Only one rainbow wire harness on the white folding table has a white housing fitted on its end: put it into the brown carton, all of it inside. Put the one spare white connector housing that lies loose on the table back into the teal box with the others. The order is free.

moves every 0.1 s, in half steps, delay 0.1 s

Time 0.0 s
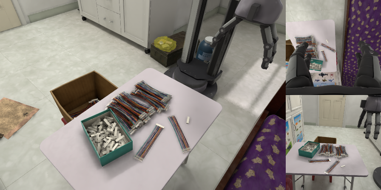C545 R571570364500600500574500432126t518426647i518574647m482574647r482426647e575508389

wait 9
R500500500500502500500
R496500498496514500500t500506500i500494500m500494500r500506500
R490500497492532501500t500512500i500489500m500489500r500511500
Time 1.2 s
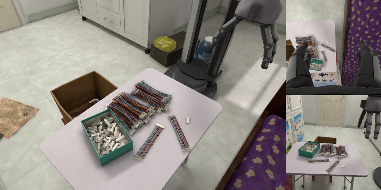C545 R571570364500600500573500431126t518426647i518573647m482573647r482427647e575508389

R482498498484556502500t500511500i500489500m500489500r500511500
R475496494478578502500t500509499i500490499m500490499r500510499
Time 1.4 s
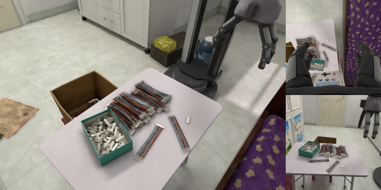C545 R570570363499600496562497422114t518435647i518565647m482565647r482435647e574508391

R471494495472594497500t500506500i500489500m500489500r500511500
R467490493469602493500t500505500i500489500m500489500r500511500
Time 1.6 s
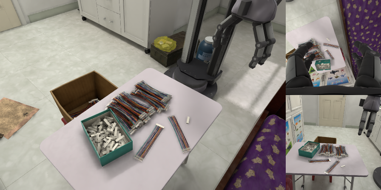C545 R567569362497599488536490407103t518440647i518559647m482559647r482441647e573508396

R467488493467604487500t500505500i500488500m500488500r500512500
R467484491464604483500t500507500i500489498m500489498r500511498
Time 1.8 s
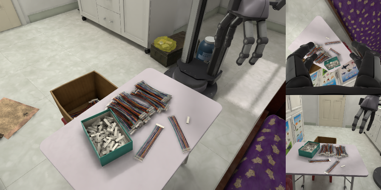C545 R564568361494598479501479402093t518443647i518552647m482552647r482448647e572508400

R467482491464600478500t500508500i500489493m500489493r500511493
R469480493463598474500t500508500i500488487m500488487r500512487
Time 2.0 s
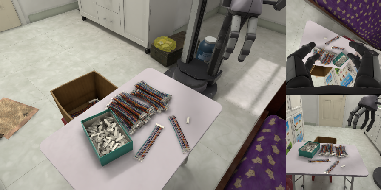C545 R560566360491595469465468412081t518448647i518545646m482545646r482455646e570508405

R467476493459598468500t500508498i500488486m500488486r500512486
R467472493458596464500t500509494i500489490m500489490r500511490
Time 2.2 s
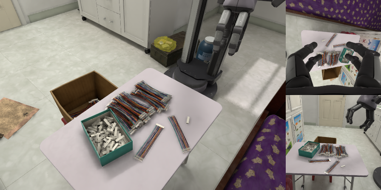C545 R557564359488591460434463435067t518453647i518536637m482536637r482464637e569508409

R467470491458592458500t500509491i500489496m500489496r500511496
R469470491457586456500t500510488i500490499m500490499r500510499
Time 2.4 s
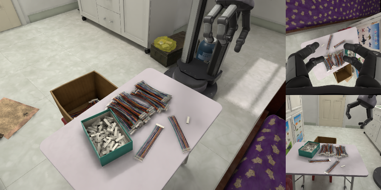C545 R553561358485586451412466467055t518459643i518530631m482530631r482470631e568508413

R473470495462574458500t500511490i500495500m500495500r500505500
R477472494464564461500t500509493i500495500m500495500r500505500
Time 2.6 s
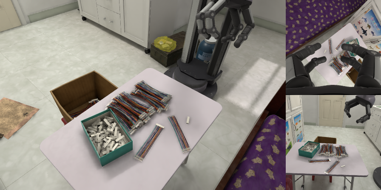C545 R550558357483581444402479498042t518466635i518524631m482524631r482476631e566508416

R483480496473546471500t500508497i500496500m500496500r500504500
R490486497484528481500t500507499
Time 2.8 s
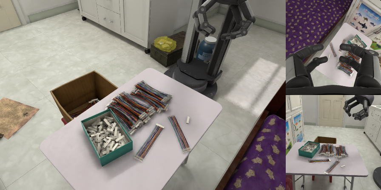C545 R548555356482577438402493520034t518472631i518522631m482522631r482478631e565508418

R494494499491514491500t500506500
Rt500505500
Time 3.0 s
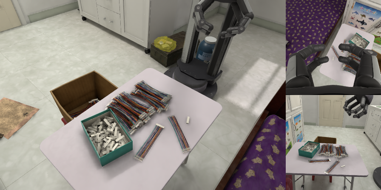C545 R547554356481575436404499528027t518476631i518519631m482519631r482481631e565508419

Rt500499500i500499500m500499500r500501500
R500500500t500502499i500495498m500495498r500505498
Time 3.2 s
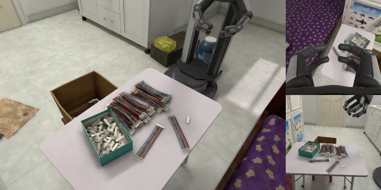C545 R547554356481574436404500529024t518479631i518519631m482519631r482481631e565508419

Rt500502500i500501500m500501500r500499500
R500504500i500501500m500501500r500499500
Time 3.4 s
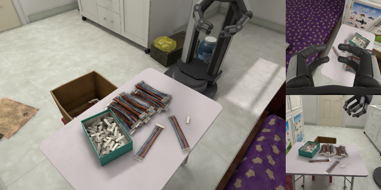C545 R547554356481574436404500529022t518479630i518517630m482517630r482483630e565508419

R500512500e500510500
R500520500e500520500
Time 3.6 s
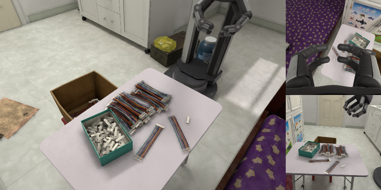C545 R547554356481574436404500529022t518481631i518518630m482518630r482482630e565509419

R500528500e500526500
R500534500e500534500
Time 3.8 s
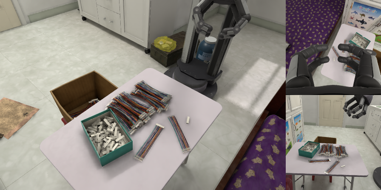C545 R547557356481574436404500529022t518481631i518519630m482519630r482481630e565512419

R500544500e500540498
R500550500e500546498
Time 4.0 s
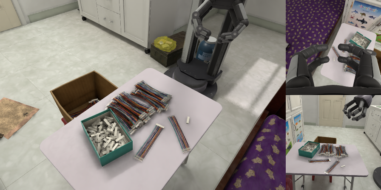C545 R547560356481574436404500529022t518481631i518519630m482519630r482481630e565516419

R500556500e499546494
R500560500e499548492
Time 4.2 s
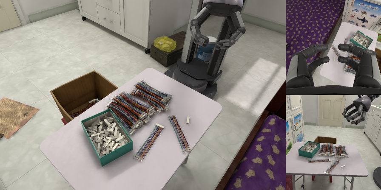C545 R547566356481575436404500529022t518481631i518519630m482519630r482481630e565521419

R500558500e499546494
R500558500e500548496
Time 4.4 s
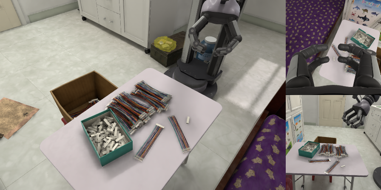C545 R547571356481576437404500529022t518481631i518519630m482519630r482481630e565526418

R500554500e500546498
R500556500e500546498
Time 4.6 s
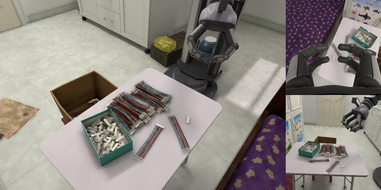C545 R547576356481576438404500529022t518481631i518519630m482519630r482481630e565531418

R500556500e500546498
R500554500e500546498
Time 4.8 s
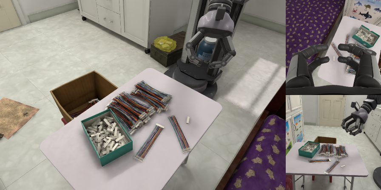C545 R547581356481576438404500529022t518481631i518519630m482519630r482481630e565536418

R500554500e500546498
R500556500e500546498
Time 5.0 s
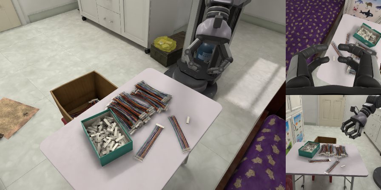C545 R547586356481576437404500529022t518481631i518519630m482519630r482481630e565541418

R500556500e500546498
R500556500e500548498
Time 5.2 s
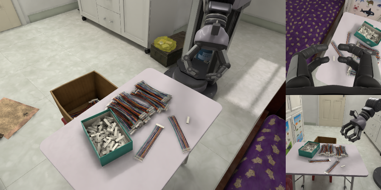C545 R547591356481576438404500529022t518481631i518519630m482519630r482481630e565546418

R500552500e500546500
R500552500e500546500
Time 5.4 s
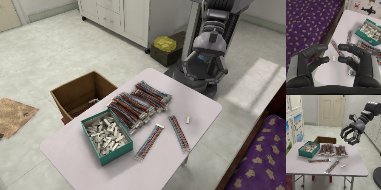C545 R547596356481576438404500529022t518481631i518519630m482519630r482481630e565551418

R500554500e500546500
R500554500e500546498
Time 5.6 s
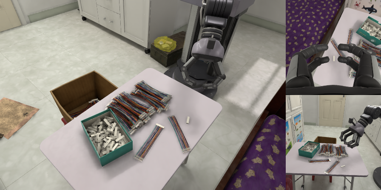C545 R547601356481575437404500529022t518481631i518519630m482519630r482481630e565556418

R500558500e500548496
R500556500e500546498
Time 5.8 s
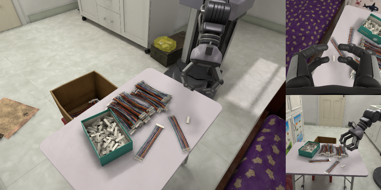C545 R547606356481576437404500529022t518481631i518519630m482519630r482481630e565561418

R500554500e500548500
R500554500e500546500
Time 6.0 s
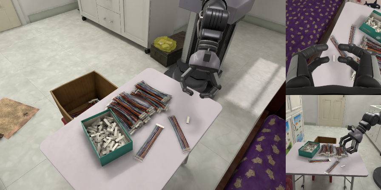C545 R547611356481576437404500529022t518481631i518519630m482519630r482481630e565566418

R500554500e500546498
R500556500e500548498
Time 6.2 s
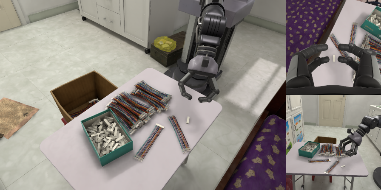C545 R547616356481576437404500529022t518481631i518519630m482519630r482481630e565571418

R500556500e500546498
R500554500e500546498
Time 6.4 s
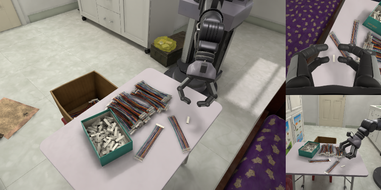C545 R547621356481576437404500529022t518481631i518519630m482519630r482481630e565576418

R500554500e500546498
R500552500e500548500
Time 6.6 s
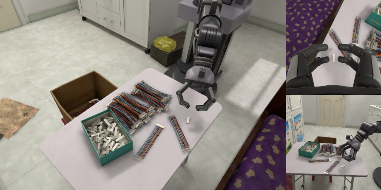C545 R547626356481576437404500529022t518481631i518519630m482519630r482481630e565581418

R500546500e502546502
R500538500e503544506
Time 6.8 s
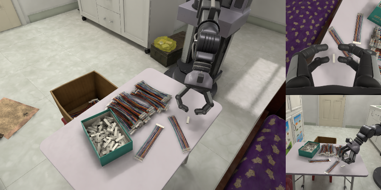C545 R547631356481575437404500529022t518481631i518519630m482519630r482481630e565586419

R500530500e502534504
R500518500e500518500
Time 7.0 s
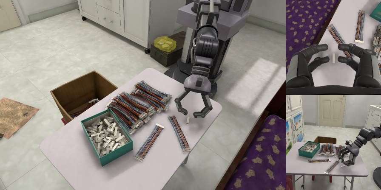C545 R547635356481574436404500529022t518481631i518519630m482519630r482481630e565590419

R500508500e500508500
hold
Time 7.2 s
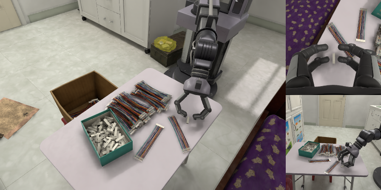C545 R547636356480574436404500529022t518481631i518519630m482519630r482481630e565591419

hold
R500502500
R500506500504502498500
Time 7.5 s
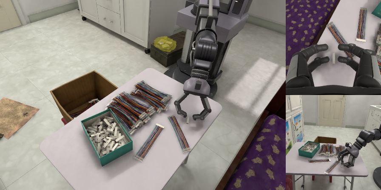C545 R547636356481574436404500529022t518481631i518519630m482519630r482481630e565591419

R500510498508502497500
R498510496510502497500
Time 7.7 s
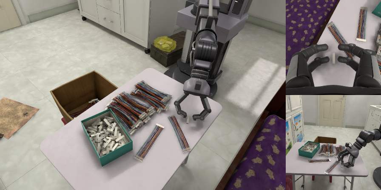C545 R547637356481575437405500530022t518481631i518519630m482519630r482481630e565591418

R498510496508502497500
R498512498508502497500
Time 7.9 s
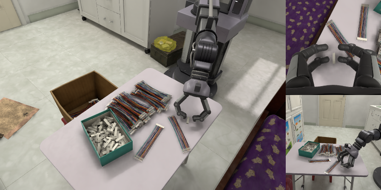C545 R547638355481578440405500530022t518481631i518519630m482519630r482481630e565591416

R500512498510502497500
R500512498510502497500
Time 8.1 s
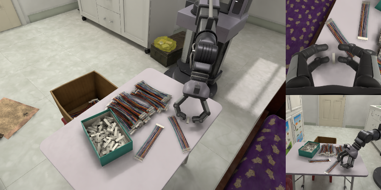C545 R547640355481580442405500531022t518481631i518519630m482519630r482481630e564591414

R500512498510500497500
R498512498510500497500
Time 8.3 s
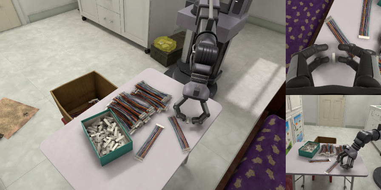C545 R547641355482582445405500532022t518481631i518519630m482519630r482481630e564591413

R498512498510500497500
R500510498510500497500
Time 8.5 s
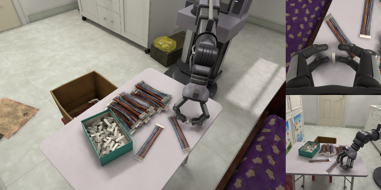C545 R546642355483584448405500532022t518481631i518519630m482518630r482481630e563591411

R500498500498500500500
R500496502m500501503r500499503
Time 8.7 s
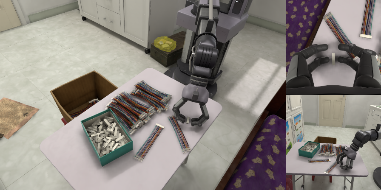C545 R546643355483585450405500531022t518481631i518519630m482519628r482482628e563591410

hold
hold
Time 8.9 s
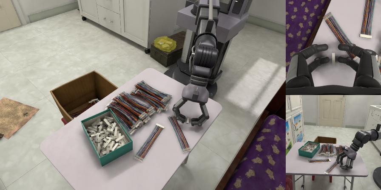C545 R546642355483584448405500532022t518481631i518519630m482518630r482482630e563591411

Rm500502502
Rr500498502
Rt500505500i500495500m500496501r500504501
hold
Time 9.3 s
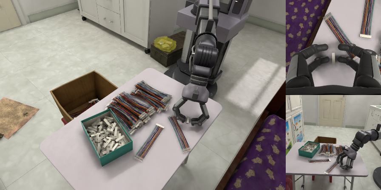C545 R546642355483584448405500532022t518481631i518519630m482518630r482482630e563591411

Rt500505500m500495501r500505501
Rt500504500i500495501m500496501r500505501
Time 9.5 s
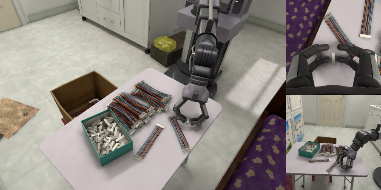C545 R546642355483584448405500532014t518485631i518515630m482515630r482485630e563591411

Ri500495501m500496501r500504501
Rt500503499i500495500m500496500r500505500
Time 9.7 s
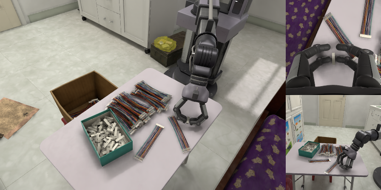C545 R546642355483584448405500532009t518487631i518513631m482513630r482487630e563591411

Rt500504499i500494499m500495500r500505500
Rt500504500i500494500
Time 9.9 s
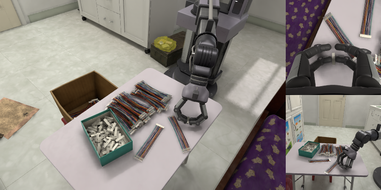C545 R546642355483584448405500532005t518489630i518510631m482510630r482490630e563591411

Rt500504501i500495500m500501501r500499501
Rt500504500
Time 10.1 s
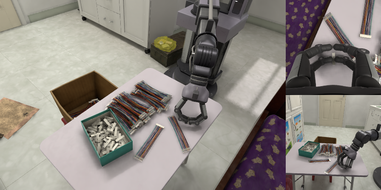C545 R546642355483584448405500532000t518492631i518506631m482510630r482491630e563591411

Rt500500499i500498499m500499500r500501500
Rt500501498i500496497m500497499r500503499
hold
Rt500501499
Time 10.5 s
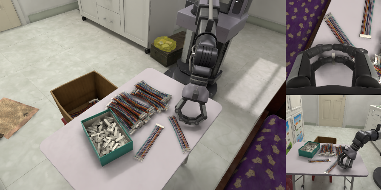C545 R546642355483584448405500532000t518492630i518505630m482510630r482491630e563591411

hold
R500496500
R500482500e502484502
R500466500e502466502
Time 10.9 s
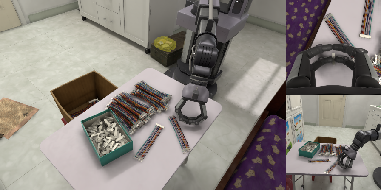C545 R546641355483584448405500532000t518492630i518505630m482510630r482491630e563590411

R500452500e502456502
R500452500e500454502
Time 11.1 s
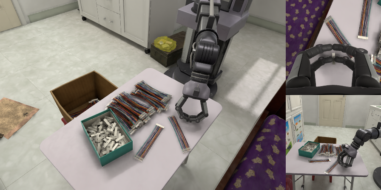C545 R546636355483583448405500532000t518492630i518505630m482510630r482491630e563585411

R500460500e500462500
R500478500e500478500
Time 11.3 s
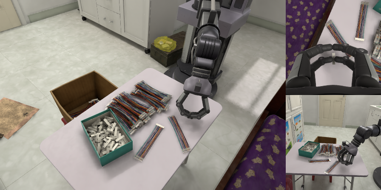C545 R546632355483583448405500532000t518492630i518505630m482510630r482491630e563581411

hold
hold
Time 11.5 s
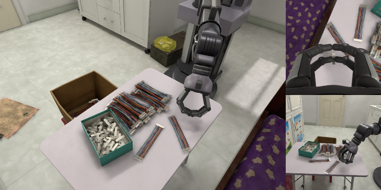C545 R546631355483583448405500532000t518492630i518505630m482510630r482491630e563580411

hold
hold
R498490500492500503500
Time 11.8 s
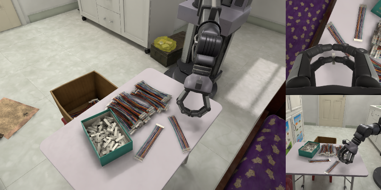C545 R546631355483583448405500532000t518492630i518505630m482510630r482491630e563580411

R492480499484502506500
R474470497477508510500
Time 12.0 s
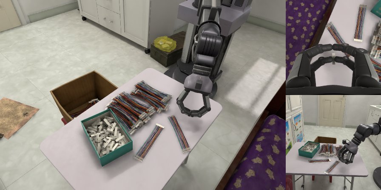C545 R546630355482581445405500532000t518492630i518505630m482510630r482491630e564580414

R451466491475516511500
R424476483483522508500
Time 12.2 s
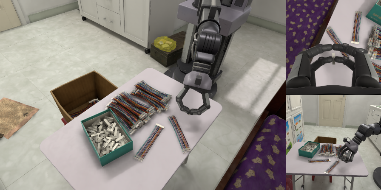C545 R543627354477576439406500535000t518492630i518505630m482510630r482491630e563580416

R403488476492528503500
R397496470498530500500
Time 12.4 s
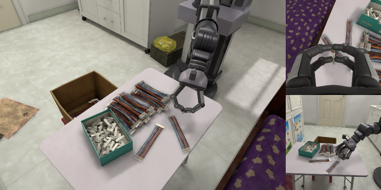C545 R534624352470572438410500543000t518492630i518505630m482510630r482491630e558580413

R395498472498530500500
R393498473500530502500
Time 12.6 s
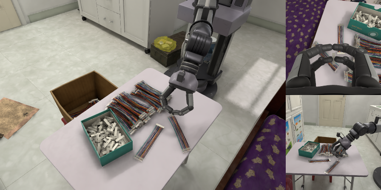C545 R523624349464572441415501552000t518492630i518505630m482510630r482491630e551580408

R393500473500530502500
R395500472500530500500
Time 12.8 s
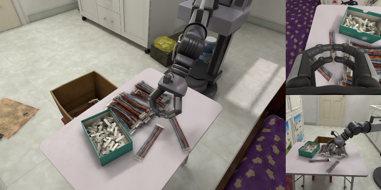C545 R512624346458572445421500561000t518492630i518505630m482510630r482491630e545580402

R397500474500530500500
R403500476500530502500
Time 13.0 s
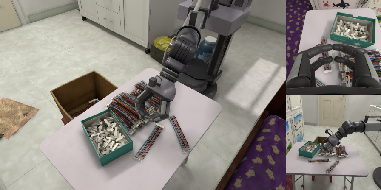C545 R501624343452572449428501569000t518492630i518505630m482510630r482491630e538580396

R411500477500528502500
R420500480500524500500
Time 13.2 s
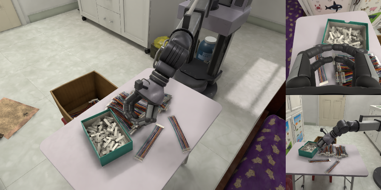C545 R491624340447572455435500576000t518492630i518505630m482510630r482491630e532580390

R432500483500520500500
R444506483502516498500
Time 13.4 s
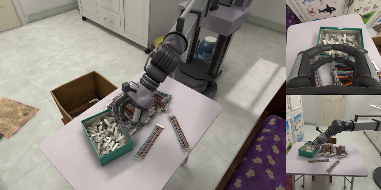C545 R483624339444572459441500581000t518492630i518505630m482510630r482491630e526580385

R452514487505512493500
R463522490509510485500
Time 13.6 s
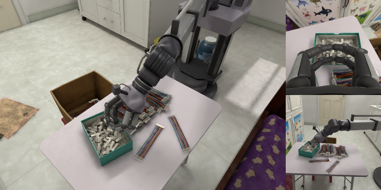C545 R477625337443573463446500584000t518492630i518505630m482510630r482491630e522580381

R475528492512506481500
R483530494514504479500
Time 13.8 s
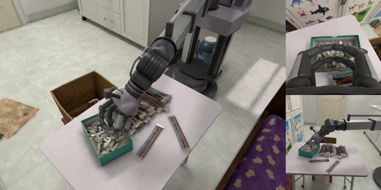C545 R474628336446578468449500586000t518492630i518505630m482510630r482491630e517580378

R488530497512502479500
R492524499510502481500
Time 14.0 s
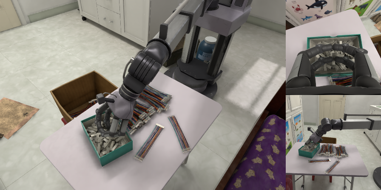C545 R472631336452583472450500586000t518492630i518505630m482510630r482491630e512580375

R496518498509500485500
R500510498505500491500
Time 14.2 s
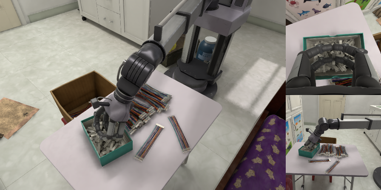C545 R472633336457587475450500587000t518492630i518505630m482510630r482491630e509580373

hold
hold
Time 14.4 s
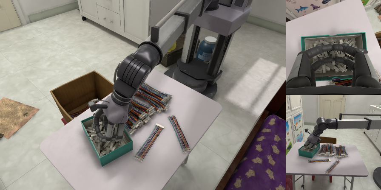C545 R472634335459588477450500587000t518492630i518505630m482510630r482491630e508580372

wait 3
Rt500499499i500500499m500499499r500501499
Rt500496500i500506500m500503500r500497500
Rt500494500i500510500m500505500r500494500
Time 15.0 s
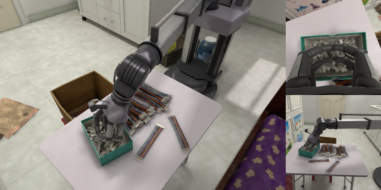C545 R472634335459588477450500587000t518491630i518505630m482510630r482491630e508580372

Rt500495501
hold
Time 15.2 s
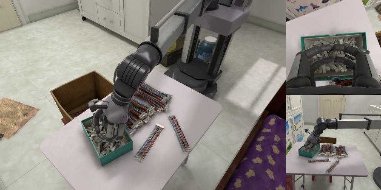C545 R472634335459588477450500587008t518487630i518511630m482513630r482487630e508580372

hold
hold
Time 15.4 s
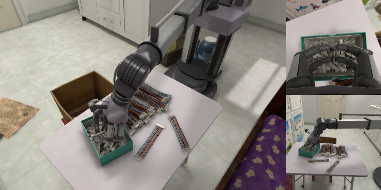C545 R472634335459588477450500587013t518486631i518514630m482514630r482485630e508580372

hold
hold
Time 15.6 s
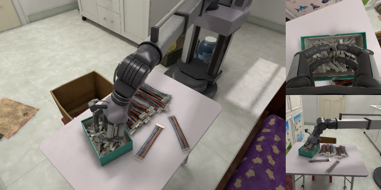C545 R472634335459588477450500587014t518485631i518515630m482514630r482485630e508580372

hold
R504494500495498507500t500496500i500504500m500504500r500496500
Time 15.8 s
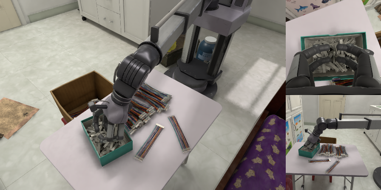C545 R472634335459588477450500587014t518485631i518515630m482514630r482485630e508580372

R512484501491496515500t500490501i500510500m500510500r500490500
R526474501488492521500t500487501i500513500m500513500r500487500
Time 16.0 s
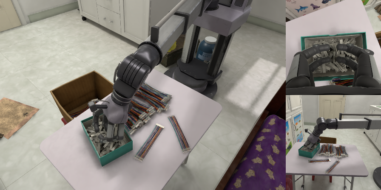C545 R472633335457586474449500586017t518483631i518516630m482516630r482483630e511580374

R540466498486486523500
R558468496486478520500m500506500
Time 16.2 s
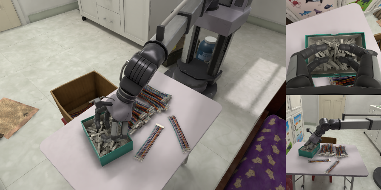C545 R475630335451582469447500585034t518474632i518525630m482524630r482475631e518580378

R576474492487472515500t500498500
R589486489493466509500t500499499
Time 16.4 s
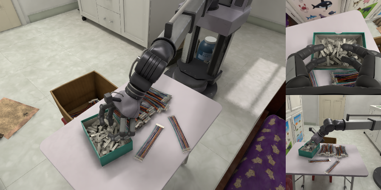C545 R482627335449577461439500579040t518472632i518528630m482528631r482472631e525580383

R591496489496464504500t500500499
R593500489500464500500
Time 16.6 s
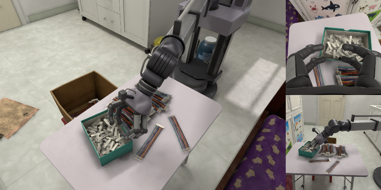C545 R491626333452574453430500572041t518471631i518528630m482528631r482472631e532580386

R582502492502468498500
R565504491502474498500
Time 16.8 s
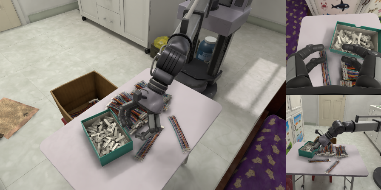C545 R501626332458575448422500562041t518471631i518528630m482528631r482471631e536580388

R546508493504480496500
R524506496
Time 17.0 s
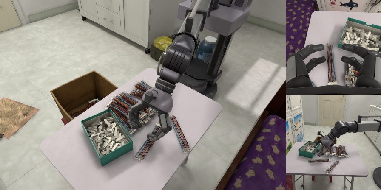C545 R507626332463575445417500556041t518471631i518528630m482528631r482471631e539580389

hold
hold
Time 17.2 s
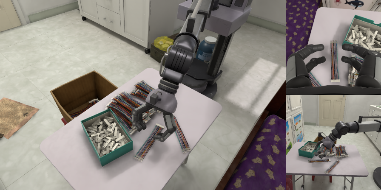C545 R509627331466576445415500553041t518471631i518528630m482528631r482471631e539580389

R498502500500500500500
hold
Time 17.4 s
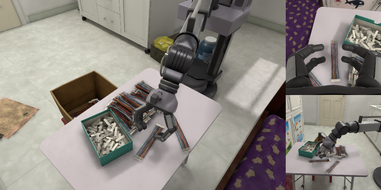C545 R509627331466576445415500553041t518471631i518528630m482528631r482471631e539580389

R500510500e500512502
R500528500e500528502
R500544500e500542500
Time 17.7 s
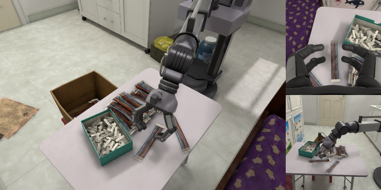C545 R509628331466576445415500553041t518471631i518528630m482528631r482471631e539582389

R500548500e498548500
R500542500e500544502
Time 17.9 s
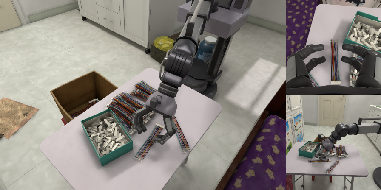C545 R509633331466576445415500553041t518471631i518528630m482528631r482471631e539587389

R500528500e500528500
hold
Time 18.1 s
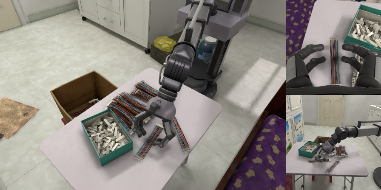C545 R509637331466576445415500553041t518471631i518528630m482528631r482471631e539591389

hold
hold
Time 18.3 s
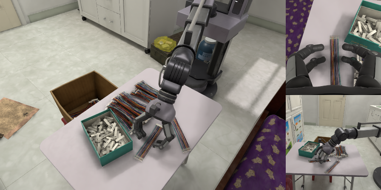C545 R509638331466576445415500553041t518471631i518528630m482528631r482471631e539591389

R498502500502500500500
R498506500504498498500
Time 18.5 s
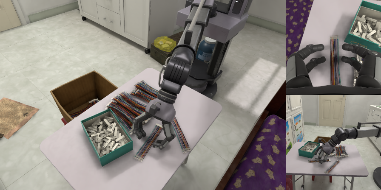C545 R509638331466576445415500553041t518471631i518528630m482528631r482471631e539591388

R498510500506498497500
R498512500508498495500
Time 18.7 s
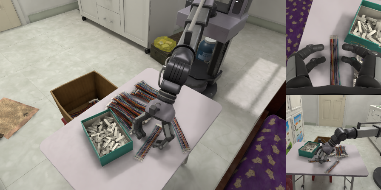C545 R509638331467577446415500552041t518471631i518528630m482528631r482471631e538591388

R498512500508498495500
R496512500508500495500
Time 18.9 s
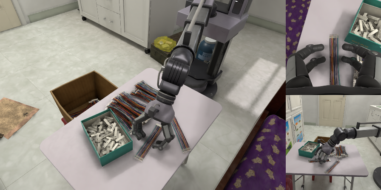C545 R509640331469579448415500552041t518471631i518528630m482528631r482471631e537591386

R498512498510500495500
R500512498510500495500
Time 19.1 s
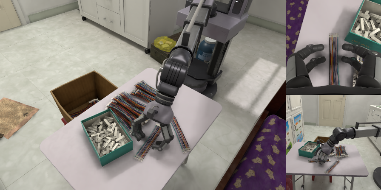C545 R508641332470581450415500552041t518471631i518528630m482528631r482471631e536591385

R500512498509500493500
R500500500500500500500
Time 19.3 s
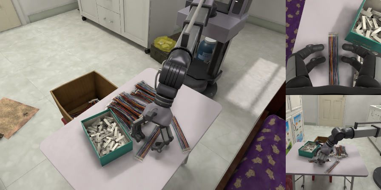C545 R508642331471583453414500552041t518471631i518528630m482528630r482472630e535591383

hold
hold
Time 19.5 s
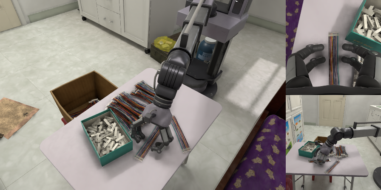C545 R508642331471583453414500552041t518471631i518528630m482528630r482472630e535591384

Rm500501501r500500501
Rr500500501
Rm500501501
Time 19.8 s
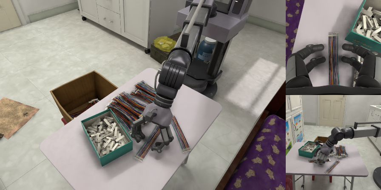C545 R508642331471583452414500552041t518471631i518528630m482528630r482472630e535591384

Rt500501500m500500501r500500501
Rt500507500i500494501m500494501r500506501
Rt500512500i500488500m500489500r500511500
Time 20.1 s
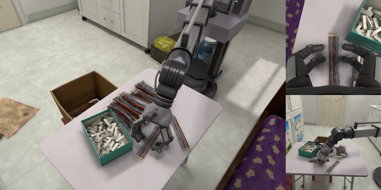C545 R508642331471583452414500552038t518473631i518527631m482528631r482473631e535591384

Rt500502499i500497499m500497499r500503499
Rt500504498i500491496m500491496r500509496
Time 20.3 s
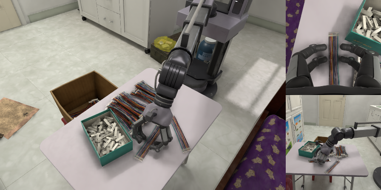C545 R508642331471583453414500552025t518480631i518521631m482521630r482479630e535591384

Rt500508495i500485492m500485492r500515492
Rt500512494i500482490m500481490r500519490
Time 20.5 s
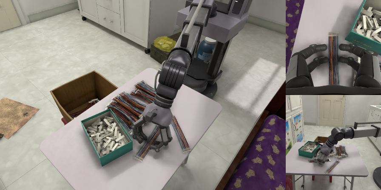C545 R508642331471583452414500552018t518482629i518516627m482519629r482481628e535591384

Ri500487494r500516492
Rt500504499i500495499
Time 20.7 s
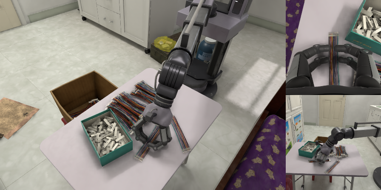C545 R508642331471583452414500552000t518489625i518505622m482519629r482481629e535591384

Rt500501501i500500502
Rt500499501i500502502m500485492r500516492
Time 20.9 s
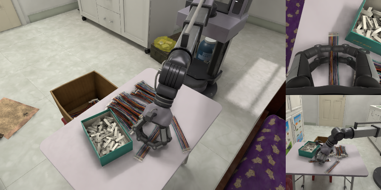C545 R508642331471583452414500552000t518490625i518504623m482519629r482481629e535591384

Rt500494505i500512508m500497502r500503502
hold
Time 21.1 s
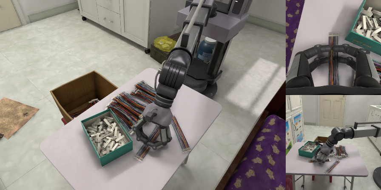C545 R508642331471583452414500552003t518488627i518507625m482519629r482481629e535591384

Rm500496502r500504502
Rm500496501
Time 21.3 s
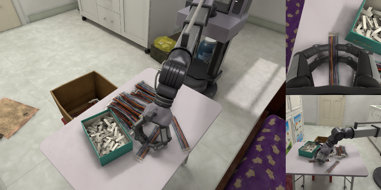C545 R508642331471583452414500552015t518484630i518515630m482519631r482481631e535591384

Rr500504500
R500496498m500495500r500505500
R500484498m500495499r500505499e500484500
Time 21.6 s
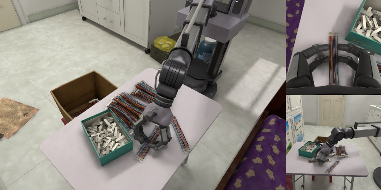C545 R508642332471583452414500552016t518484630i518516631m482518632r482482632e535590384

R500466498e500466500
R500450500m500494497r500506497e502456504
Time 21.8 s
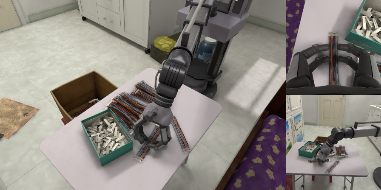C545 R508640331471583453414500552016t518484630i518516631m482518633r482482633e535588384

R500440500e503452508
R500440500m500494496e503452508
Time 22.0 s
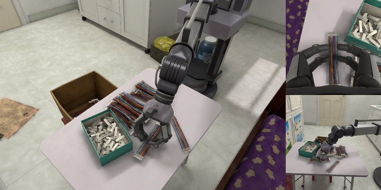C545 R508635331471583452414500552016t518484630i518516631m482518633r482482633e536582384

R500442500m500493496r500507496e503452506
R500442500m500493496e500452502
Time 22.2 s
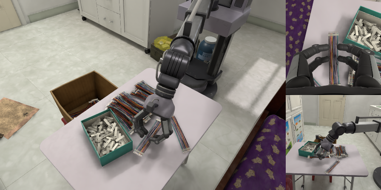C545 R508629331470582451414500552016t518484630i518516631m482518632r482482633e536577385

R500446500m500492496r500507495e500454502
R500456500m500492495r500508495e497454494
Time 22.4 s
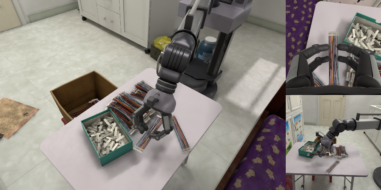C545 R508624331470582451414500552016t518484630i518516631m482518632r482482632e536572385

R500472500e495468494
Rr500509495
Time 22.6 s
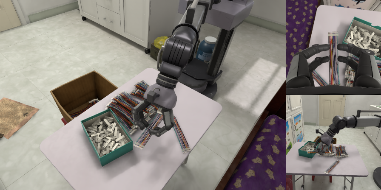C545 R508620331471583452414500552016t518484630i518516631m482518632r482482632e535568384

Rm500491495
hold
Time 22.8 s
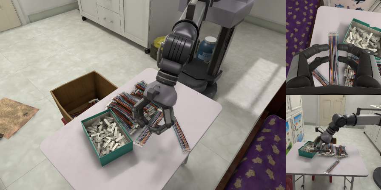C545 R508619331471583452414500552016t518484630i518516631m482519632r482482632e535568384

Rm500490494r500510495
Rr500510494
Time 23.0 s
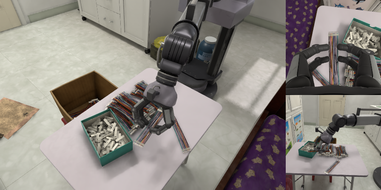C545 R508619331471583452414500552016t518484630i518516631m482519632r482482631e535568384

R487500513m500489494
R465502536500502500500m500489494r500511494
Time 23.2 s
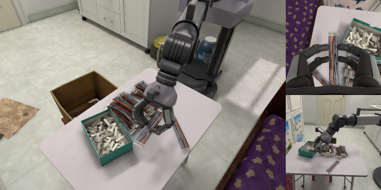C545 R508619331471583452414500552016t518484630i518516631m482519631r482482631e535568385

R442502562502504498500
R422504582502506498500m500488493
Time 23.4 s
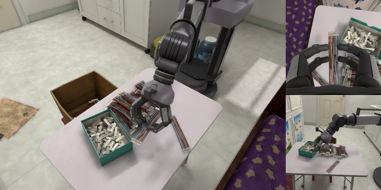C545 R504619336471583453415500552016t518484630i518516631m482519631r482482631e530568390

R413504593504508498500r500512494
R405504600504508498500
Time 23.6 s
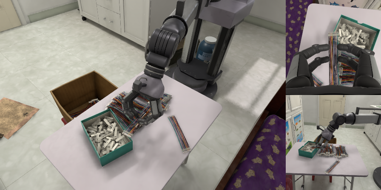C545 R495620345470584454416500554016t518484630i518516631m482518631r482482631e522568398

R405502600504508498500m500487493r500513493
R407502600504508498500
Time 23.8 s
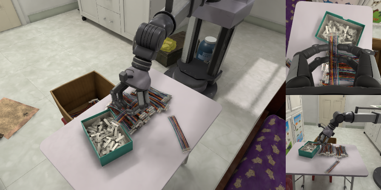C545 R485620355470585456418500557016t518484630i518516631m482518631r482482631e514568406

R407504600504508500500
R405504600504508500500m500486493r500514493
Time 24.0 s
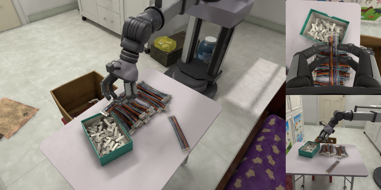C545 R475621365469585458419500559016t518484630i518516631m482518631r482482631e506568414

R405504600502508498500m500486492
R405504600502508498500m500485492r500514492
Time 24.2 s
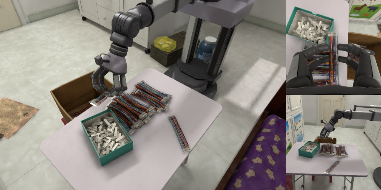C545 R465621375469586460421500561016t518484630i518516631m482518631r482482631e498568422

R411504595504506498500r500515492
R413504591504506500500
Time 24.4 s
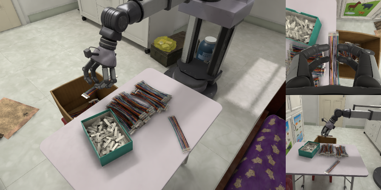C545 R456621385469586461422501563016t518484630i518516631m482518631r482481631e489568430

R429504575502506500500m500484492
R444502560502506500500r500516491
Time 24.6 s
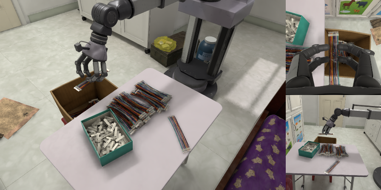C545 R447622394468587462424500565016t518484630i518516631m482518631r482482631e483568437

R466502538m500484491
Rm500483491
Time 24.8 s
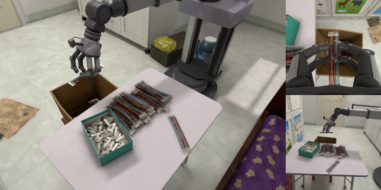C545 R442622400468587463425500566016t518484630i518516631m482519631r482482631e479568440

Rr500517491
hold
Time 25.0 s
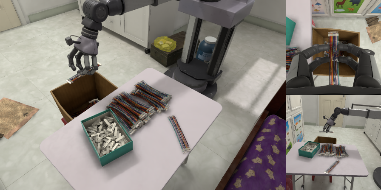C545 R441622401468587463425500566016t518484630i518516631m482518631r482482631e479568440

R500500500m500482490
R490500503500496500500r500518490
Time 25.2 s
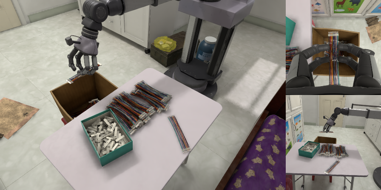C545 R441622401468587464425500566016t518484630i518516631m482518631r482482631e479568440

R477502510500492500500
R469502513500488500500m500481490
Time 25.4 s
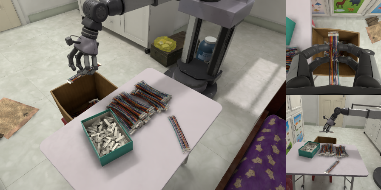C545 R440622401468587463424500565016t518484630i518516631m482518631r482482631e476568441

R469500513500488500500r500519489
R479498508500490500500m500481489
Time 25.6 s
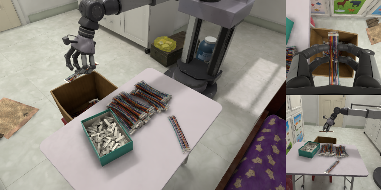C545 R436622403470587462421500561016t518484630i518516631m482518631r482481631e473568443

R488500505m500480489
R498500502r500520489
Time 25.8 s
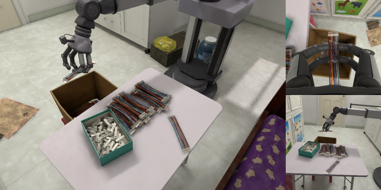C545 R434622403471587461419500559016t518484630i518516631m482518631r482482631e471568444

Rm500480488
Rr500520488
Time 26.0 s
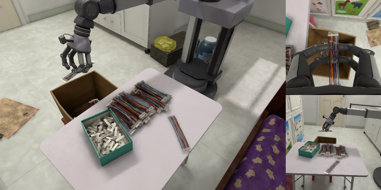C545 R434622404471587461419500559016t518484630i518516631m482518631r482482631e471568444

Rm500479488r500521488
hold
R500504500m500479487
R500514500m500478487r500522487e500514498
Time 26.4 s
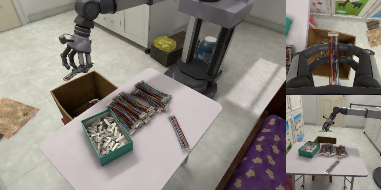C545 R434622404471587461419500559016t518484630i518516631m482518631r482482631e471569444

R500526500e500526498
R500536500e500536498
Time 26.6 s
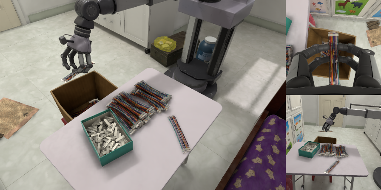C545 R434624404471587461419500559016t518484630i518516631m482518631r482482631e471571444

R500544500m500478486e500542498
R500552500m500477486r500523486e498546496
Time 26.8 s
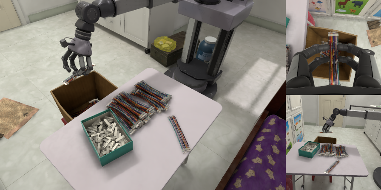C545 R434628404471587461419500559016t518484630i518516631m482518631r482482631e471575444

R500560500e495546492
R500558500m500477485e495546494
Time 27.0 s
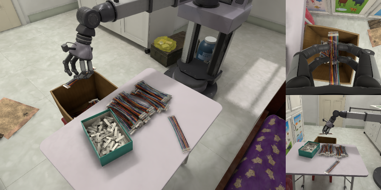C545 R434633404472588461419500559016t518484630i518516631m482518631r482482631e471580443

R500558500r500524486e498546496
R500556500m500476485e500546498
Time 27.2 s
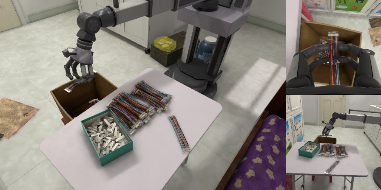C545 R434638404472588462419500559016t518484630i518516631m482518631r482482631e471585443

R500556500r500524485e498546498
R500556500m500476484e500546498
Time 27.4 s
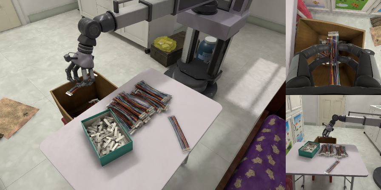C545 R434643404472588462419500559016t518484630i518516631m482518631r482482631e470590443

R500556500r500525484e500546498
R500556500m500475484e500546498
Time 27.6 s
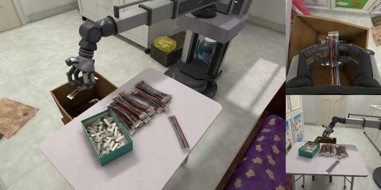C545 R434648404472588462419500559016t518484630i518516631m482518631r482482631e470595443

R500556500e500546498
R500554500m500475483e500546498
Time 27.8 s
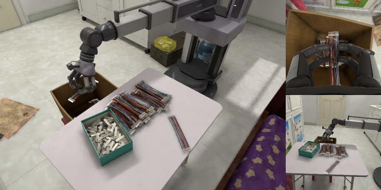C545 R434653404472588462419500559016t518484630i518516631m482518631r482482631e470600443

R500554500r500526483e500546500
R500556500m500474483e498546498
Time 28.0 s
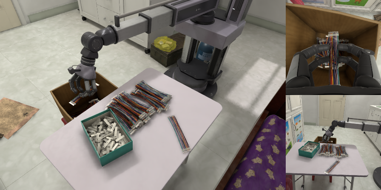C545 R434658404472588462419500559016t518484630i518516631m482518631r482482631e471605443

R500556500m500474482e498546498
R500556500r500526482e500548498
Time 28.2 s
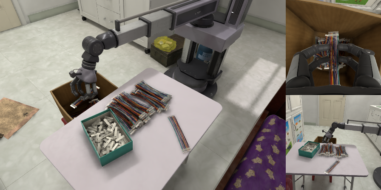C545 R434663404472588462419500559016t518484630i518516631m482518631r482482631e470610443

R500556500e500548500
R500556500m500473482r500527482e500546498
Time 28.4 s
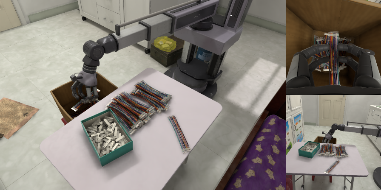C545 R434668404472588462419500559016t518484630i518516631m482518631r482482631e471615443

R500558500m500473481r500527481e498546498
R500556500e500546498
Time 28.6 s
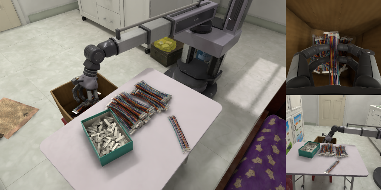C545 R434673404472588462419500559016t518484630i518516631m482518631r482482631e470620443

R500552500e500546500
R500544500m500472480e504546504
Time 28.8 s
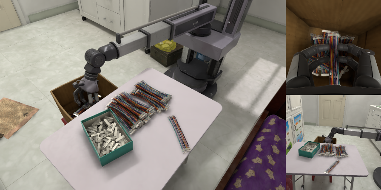C545 R434678404472588462419500559016t518484630i518516631m482519631r482482631e471625443

R500536500r500528480e504538504
R500522500e502524502
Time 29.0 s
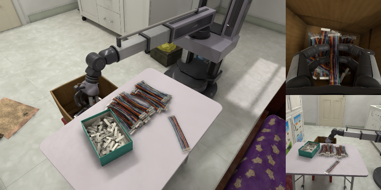C545 R434683403471587461419500559016t518484630i518516631m482518631r482482631e471630444

hold
hold
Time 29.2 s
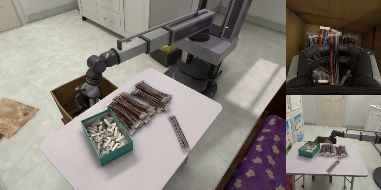C545 R434685403471587461419500559016t518484630i518516631m482519631r482482631e471631444

R500500500
Rr500528479
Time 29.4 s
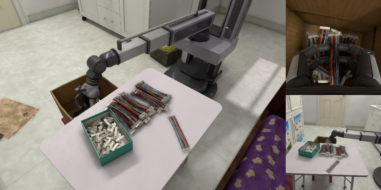C545 R434684403471587461419500559016t518484630i518516631m482519631r482482631e471631444

Rm500472479
Rt500497500i500503500m500474480r500525480
Rt500492500i500508500m500480482r500520482
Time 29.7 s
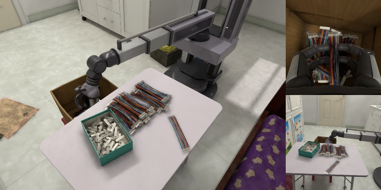C545 R434684403471587461419500559017t518483630i518517631m482519631r482482631e471631444

Rt500490500i500510500m500483484r500516484
Rt500492501m500485486r500515486
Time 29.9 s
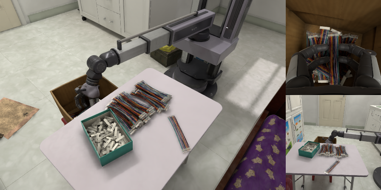C545 R434684403471587461419500559030t518477630i518522631m482519629r482481628e471631444

Rt500496500m500486488r500514488
Rm500487490r500513491
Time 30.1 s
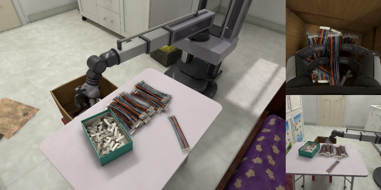C545 R434684403471587461419500559037t518473631i518526631m482519627r482481626e471631444

Rm500488492r500512493
Rm500489493r500510494
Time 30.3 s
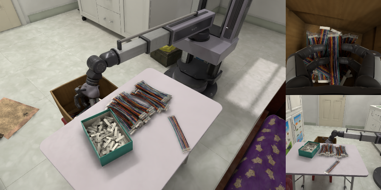C545 R434684403471587461419500559038t518473630i518527631m482520626r482481626e471631444

Rm500490494r500509495
Rm500491495r500508496
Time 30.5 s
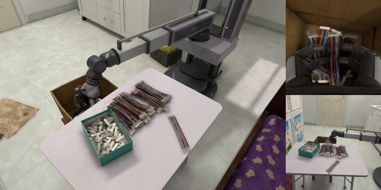C545 R434684403471587461419500559038t518473630i518527631m482519626r482481626e471631444

Rm500493497r500507498
Rm500494498r500505499
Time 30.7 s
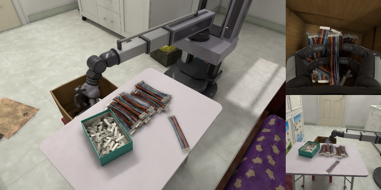C545 R434684403471587461419500559038t518473630i518527631m482519626r482481626e471631444

Rm500496499r500504500
Rm500497500r500503500
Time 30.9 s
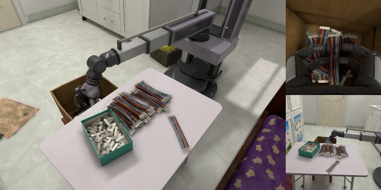C545 R434684403471587461419500559038t518473630i518527631m482519626r482480627e471631444

Rm500499500r500501500
Rm500501501r500500501
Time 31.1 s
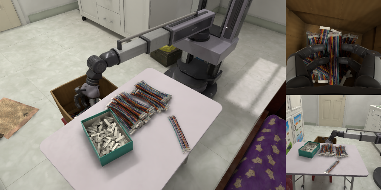C545 R434684403471587461419500559038t518473630i518527631m482519627r482481628e471631444

Rm500502502r500498501
Rm500504502r500496501
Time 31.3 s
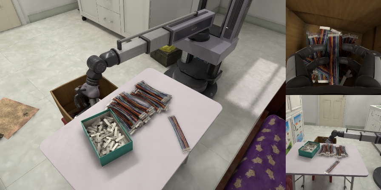C545 R434684403471587461419500559038t518473630i518527631m482520628r482480628e471631444

Rm500506503r500494502
Rm500506502r500494502
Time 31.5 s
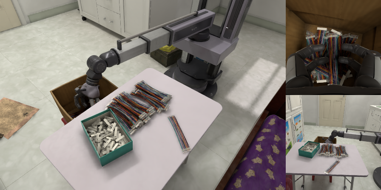C545 R434684403471587461419500559038t518473630i518527631m482522629r482477629e471631444

hold
hold
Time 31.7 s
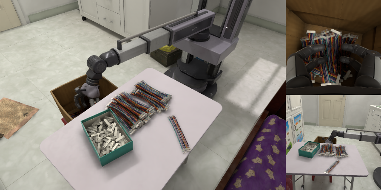C545 R434684403471587461419500559038t518473630i518527631m482526630r482474630e471631444

hold
hold
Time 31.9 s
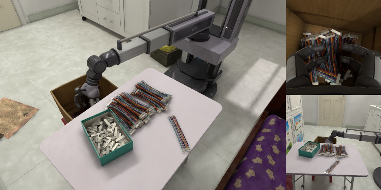C545 R434684403471587461419500559038t518473630i518527631m482526630r482473630e471631444

hold
R500500500
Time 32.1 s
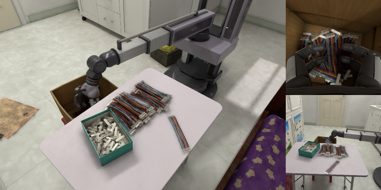C545 R434684403471587461419500559038t518473630i518527631m482526630r482473630e471631444

R500492500e500492500
R500480500e500480500
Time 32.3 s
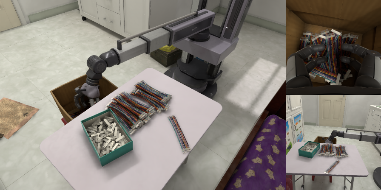C545 R434684403471587461419500559038t518473630i518527631m482526630r482473630e471630444

R500468500e500468500
R500458500e502462502
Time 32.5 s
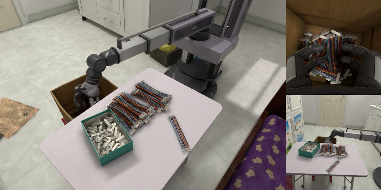C545 R434681403471587461419500559038t518473630i518527631m482526630r482473630e471627444

R500448500e502456504
R500440500e505452506
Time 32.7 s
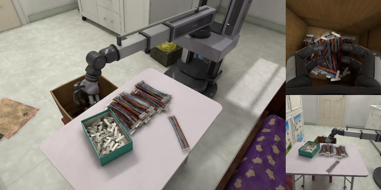C545 R434676403471587460419500559038t518473630i518527631m482526630r482473630e471622444

R500442500e504454504
R500442500e502454502
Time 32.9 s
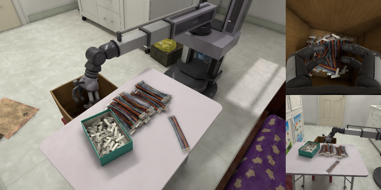C545 R434671403470587460419500559038t518473630i518527631m482526630r482473630e472617444

R500446500e500454500
R500442500e502452502
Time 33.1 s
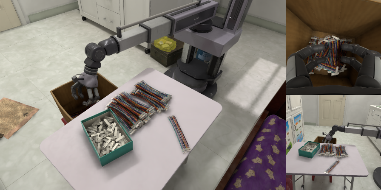C545 R434666403470586460419500559038t518473630i518527631m482526630r482473630e472612444

R500444500e500454502
R500446500e500454500
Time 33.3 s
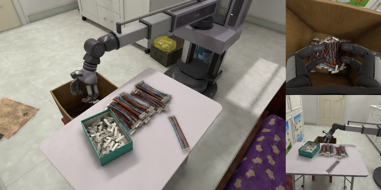C545 R434661403470586459419500559038t518473630i518527631m482526630r482473630e472607445

R500444500e500454500
R500446500e500454500
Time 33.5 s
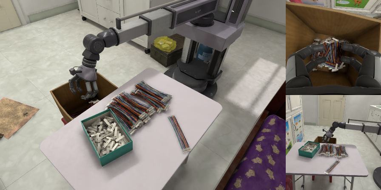C545 R434656403470587460419500559038t518473630i518527631m482526630r482473630e472602444

R500446500e500454500
R500444500e502454502
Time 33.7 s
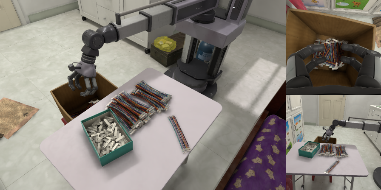C545 R434651403471587460419500559038t518473630i518527631m482526630r482473630e471597444

R500444500e502454502
R500444500e500452502
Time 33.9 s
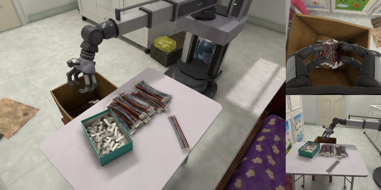C545 R434646403470586459419500559038t518473630i518527631m482526630r482473630e472592444

R500448500e500452500
R500454500e498454496
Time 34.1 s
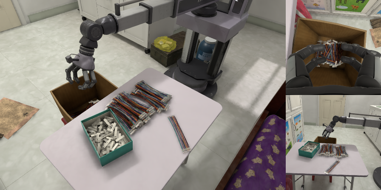C545 R434641403471587460419500559038t518473630i518527631m482526630r482473630e471587444

R500466500e495462494
R500480500e498480498
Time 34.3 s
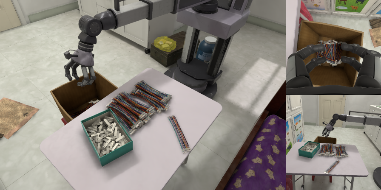C545 R434637403471587461419500559038t518473630i518527631m482526630r482473630e471583444

hold
hold
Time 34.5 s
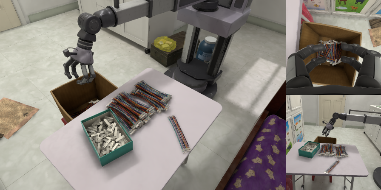C545 R434636404471587461419500559038t518473630i518527631m482526630r482473630e471582444

hold
hold
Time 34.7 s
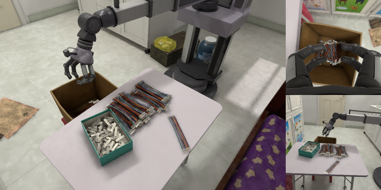C545 R434636404471587461419500559038t518473630i518527631m482526630r482473630e471582444

hold
hold
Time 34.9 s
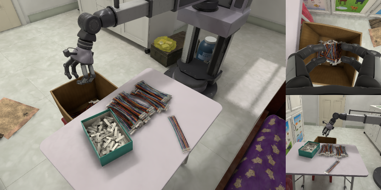C545 R434636404471587461419500559038t518473630i518527631m482526630r482473630e471582444

hold
hold
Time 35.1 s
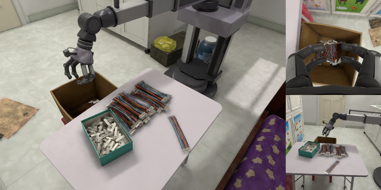C545 R434636404471587461419500559038t518473630i518527631m482526630r482473630e471582444

hold
hold
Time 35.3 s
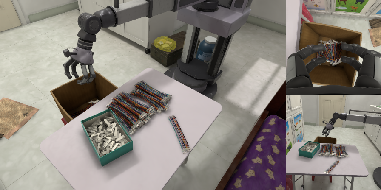C545 R434636404471587461419500559038t518473630i518527631m482526630r482473630e471582444

done
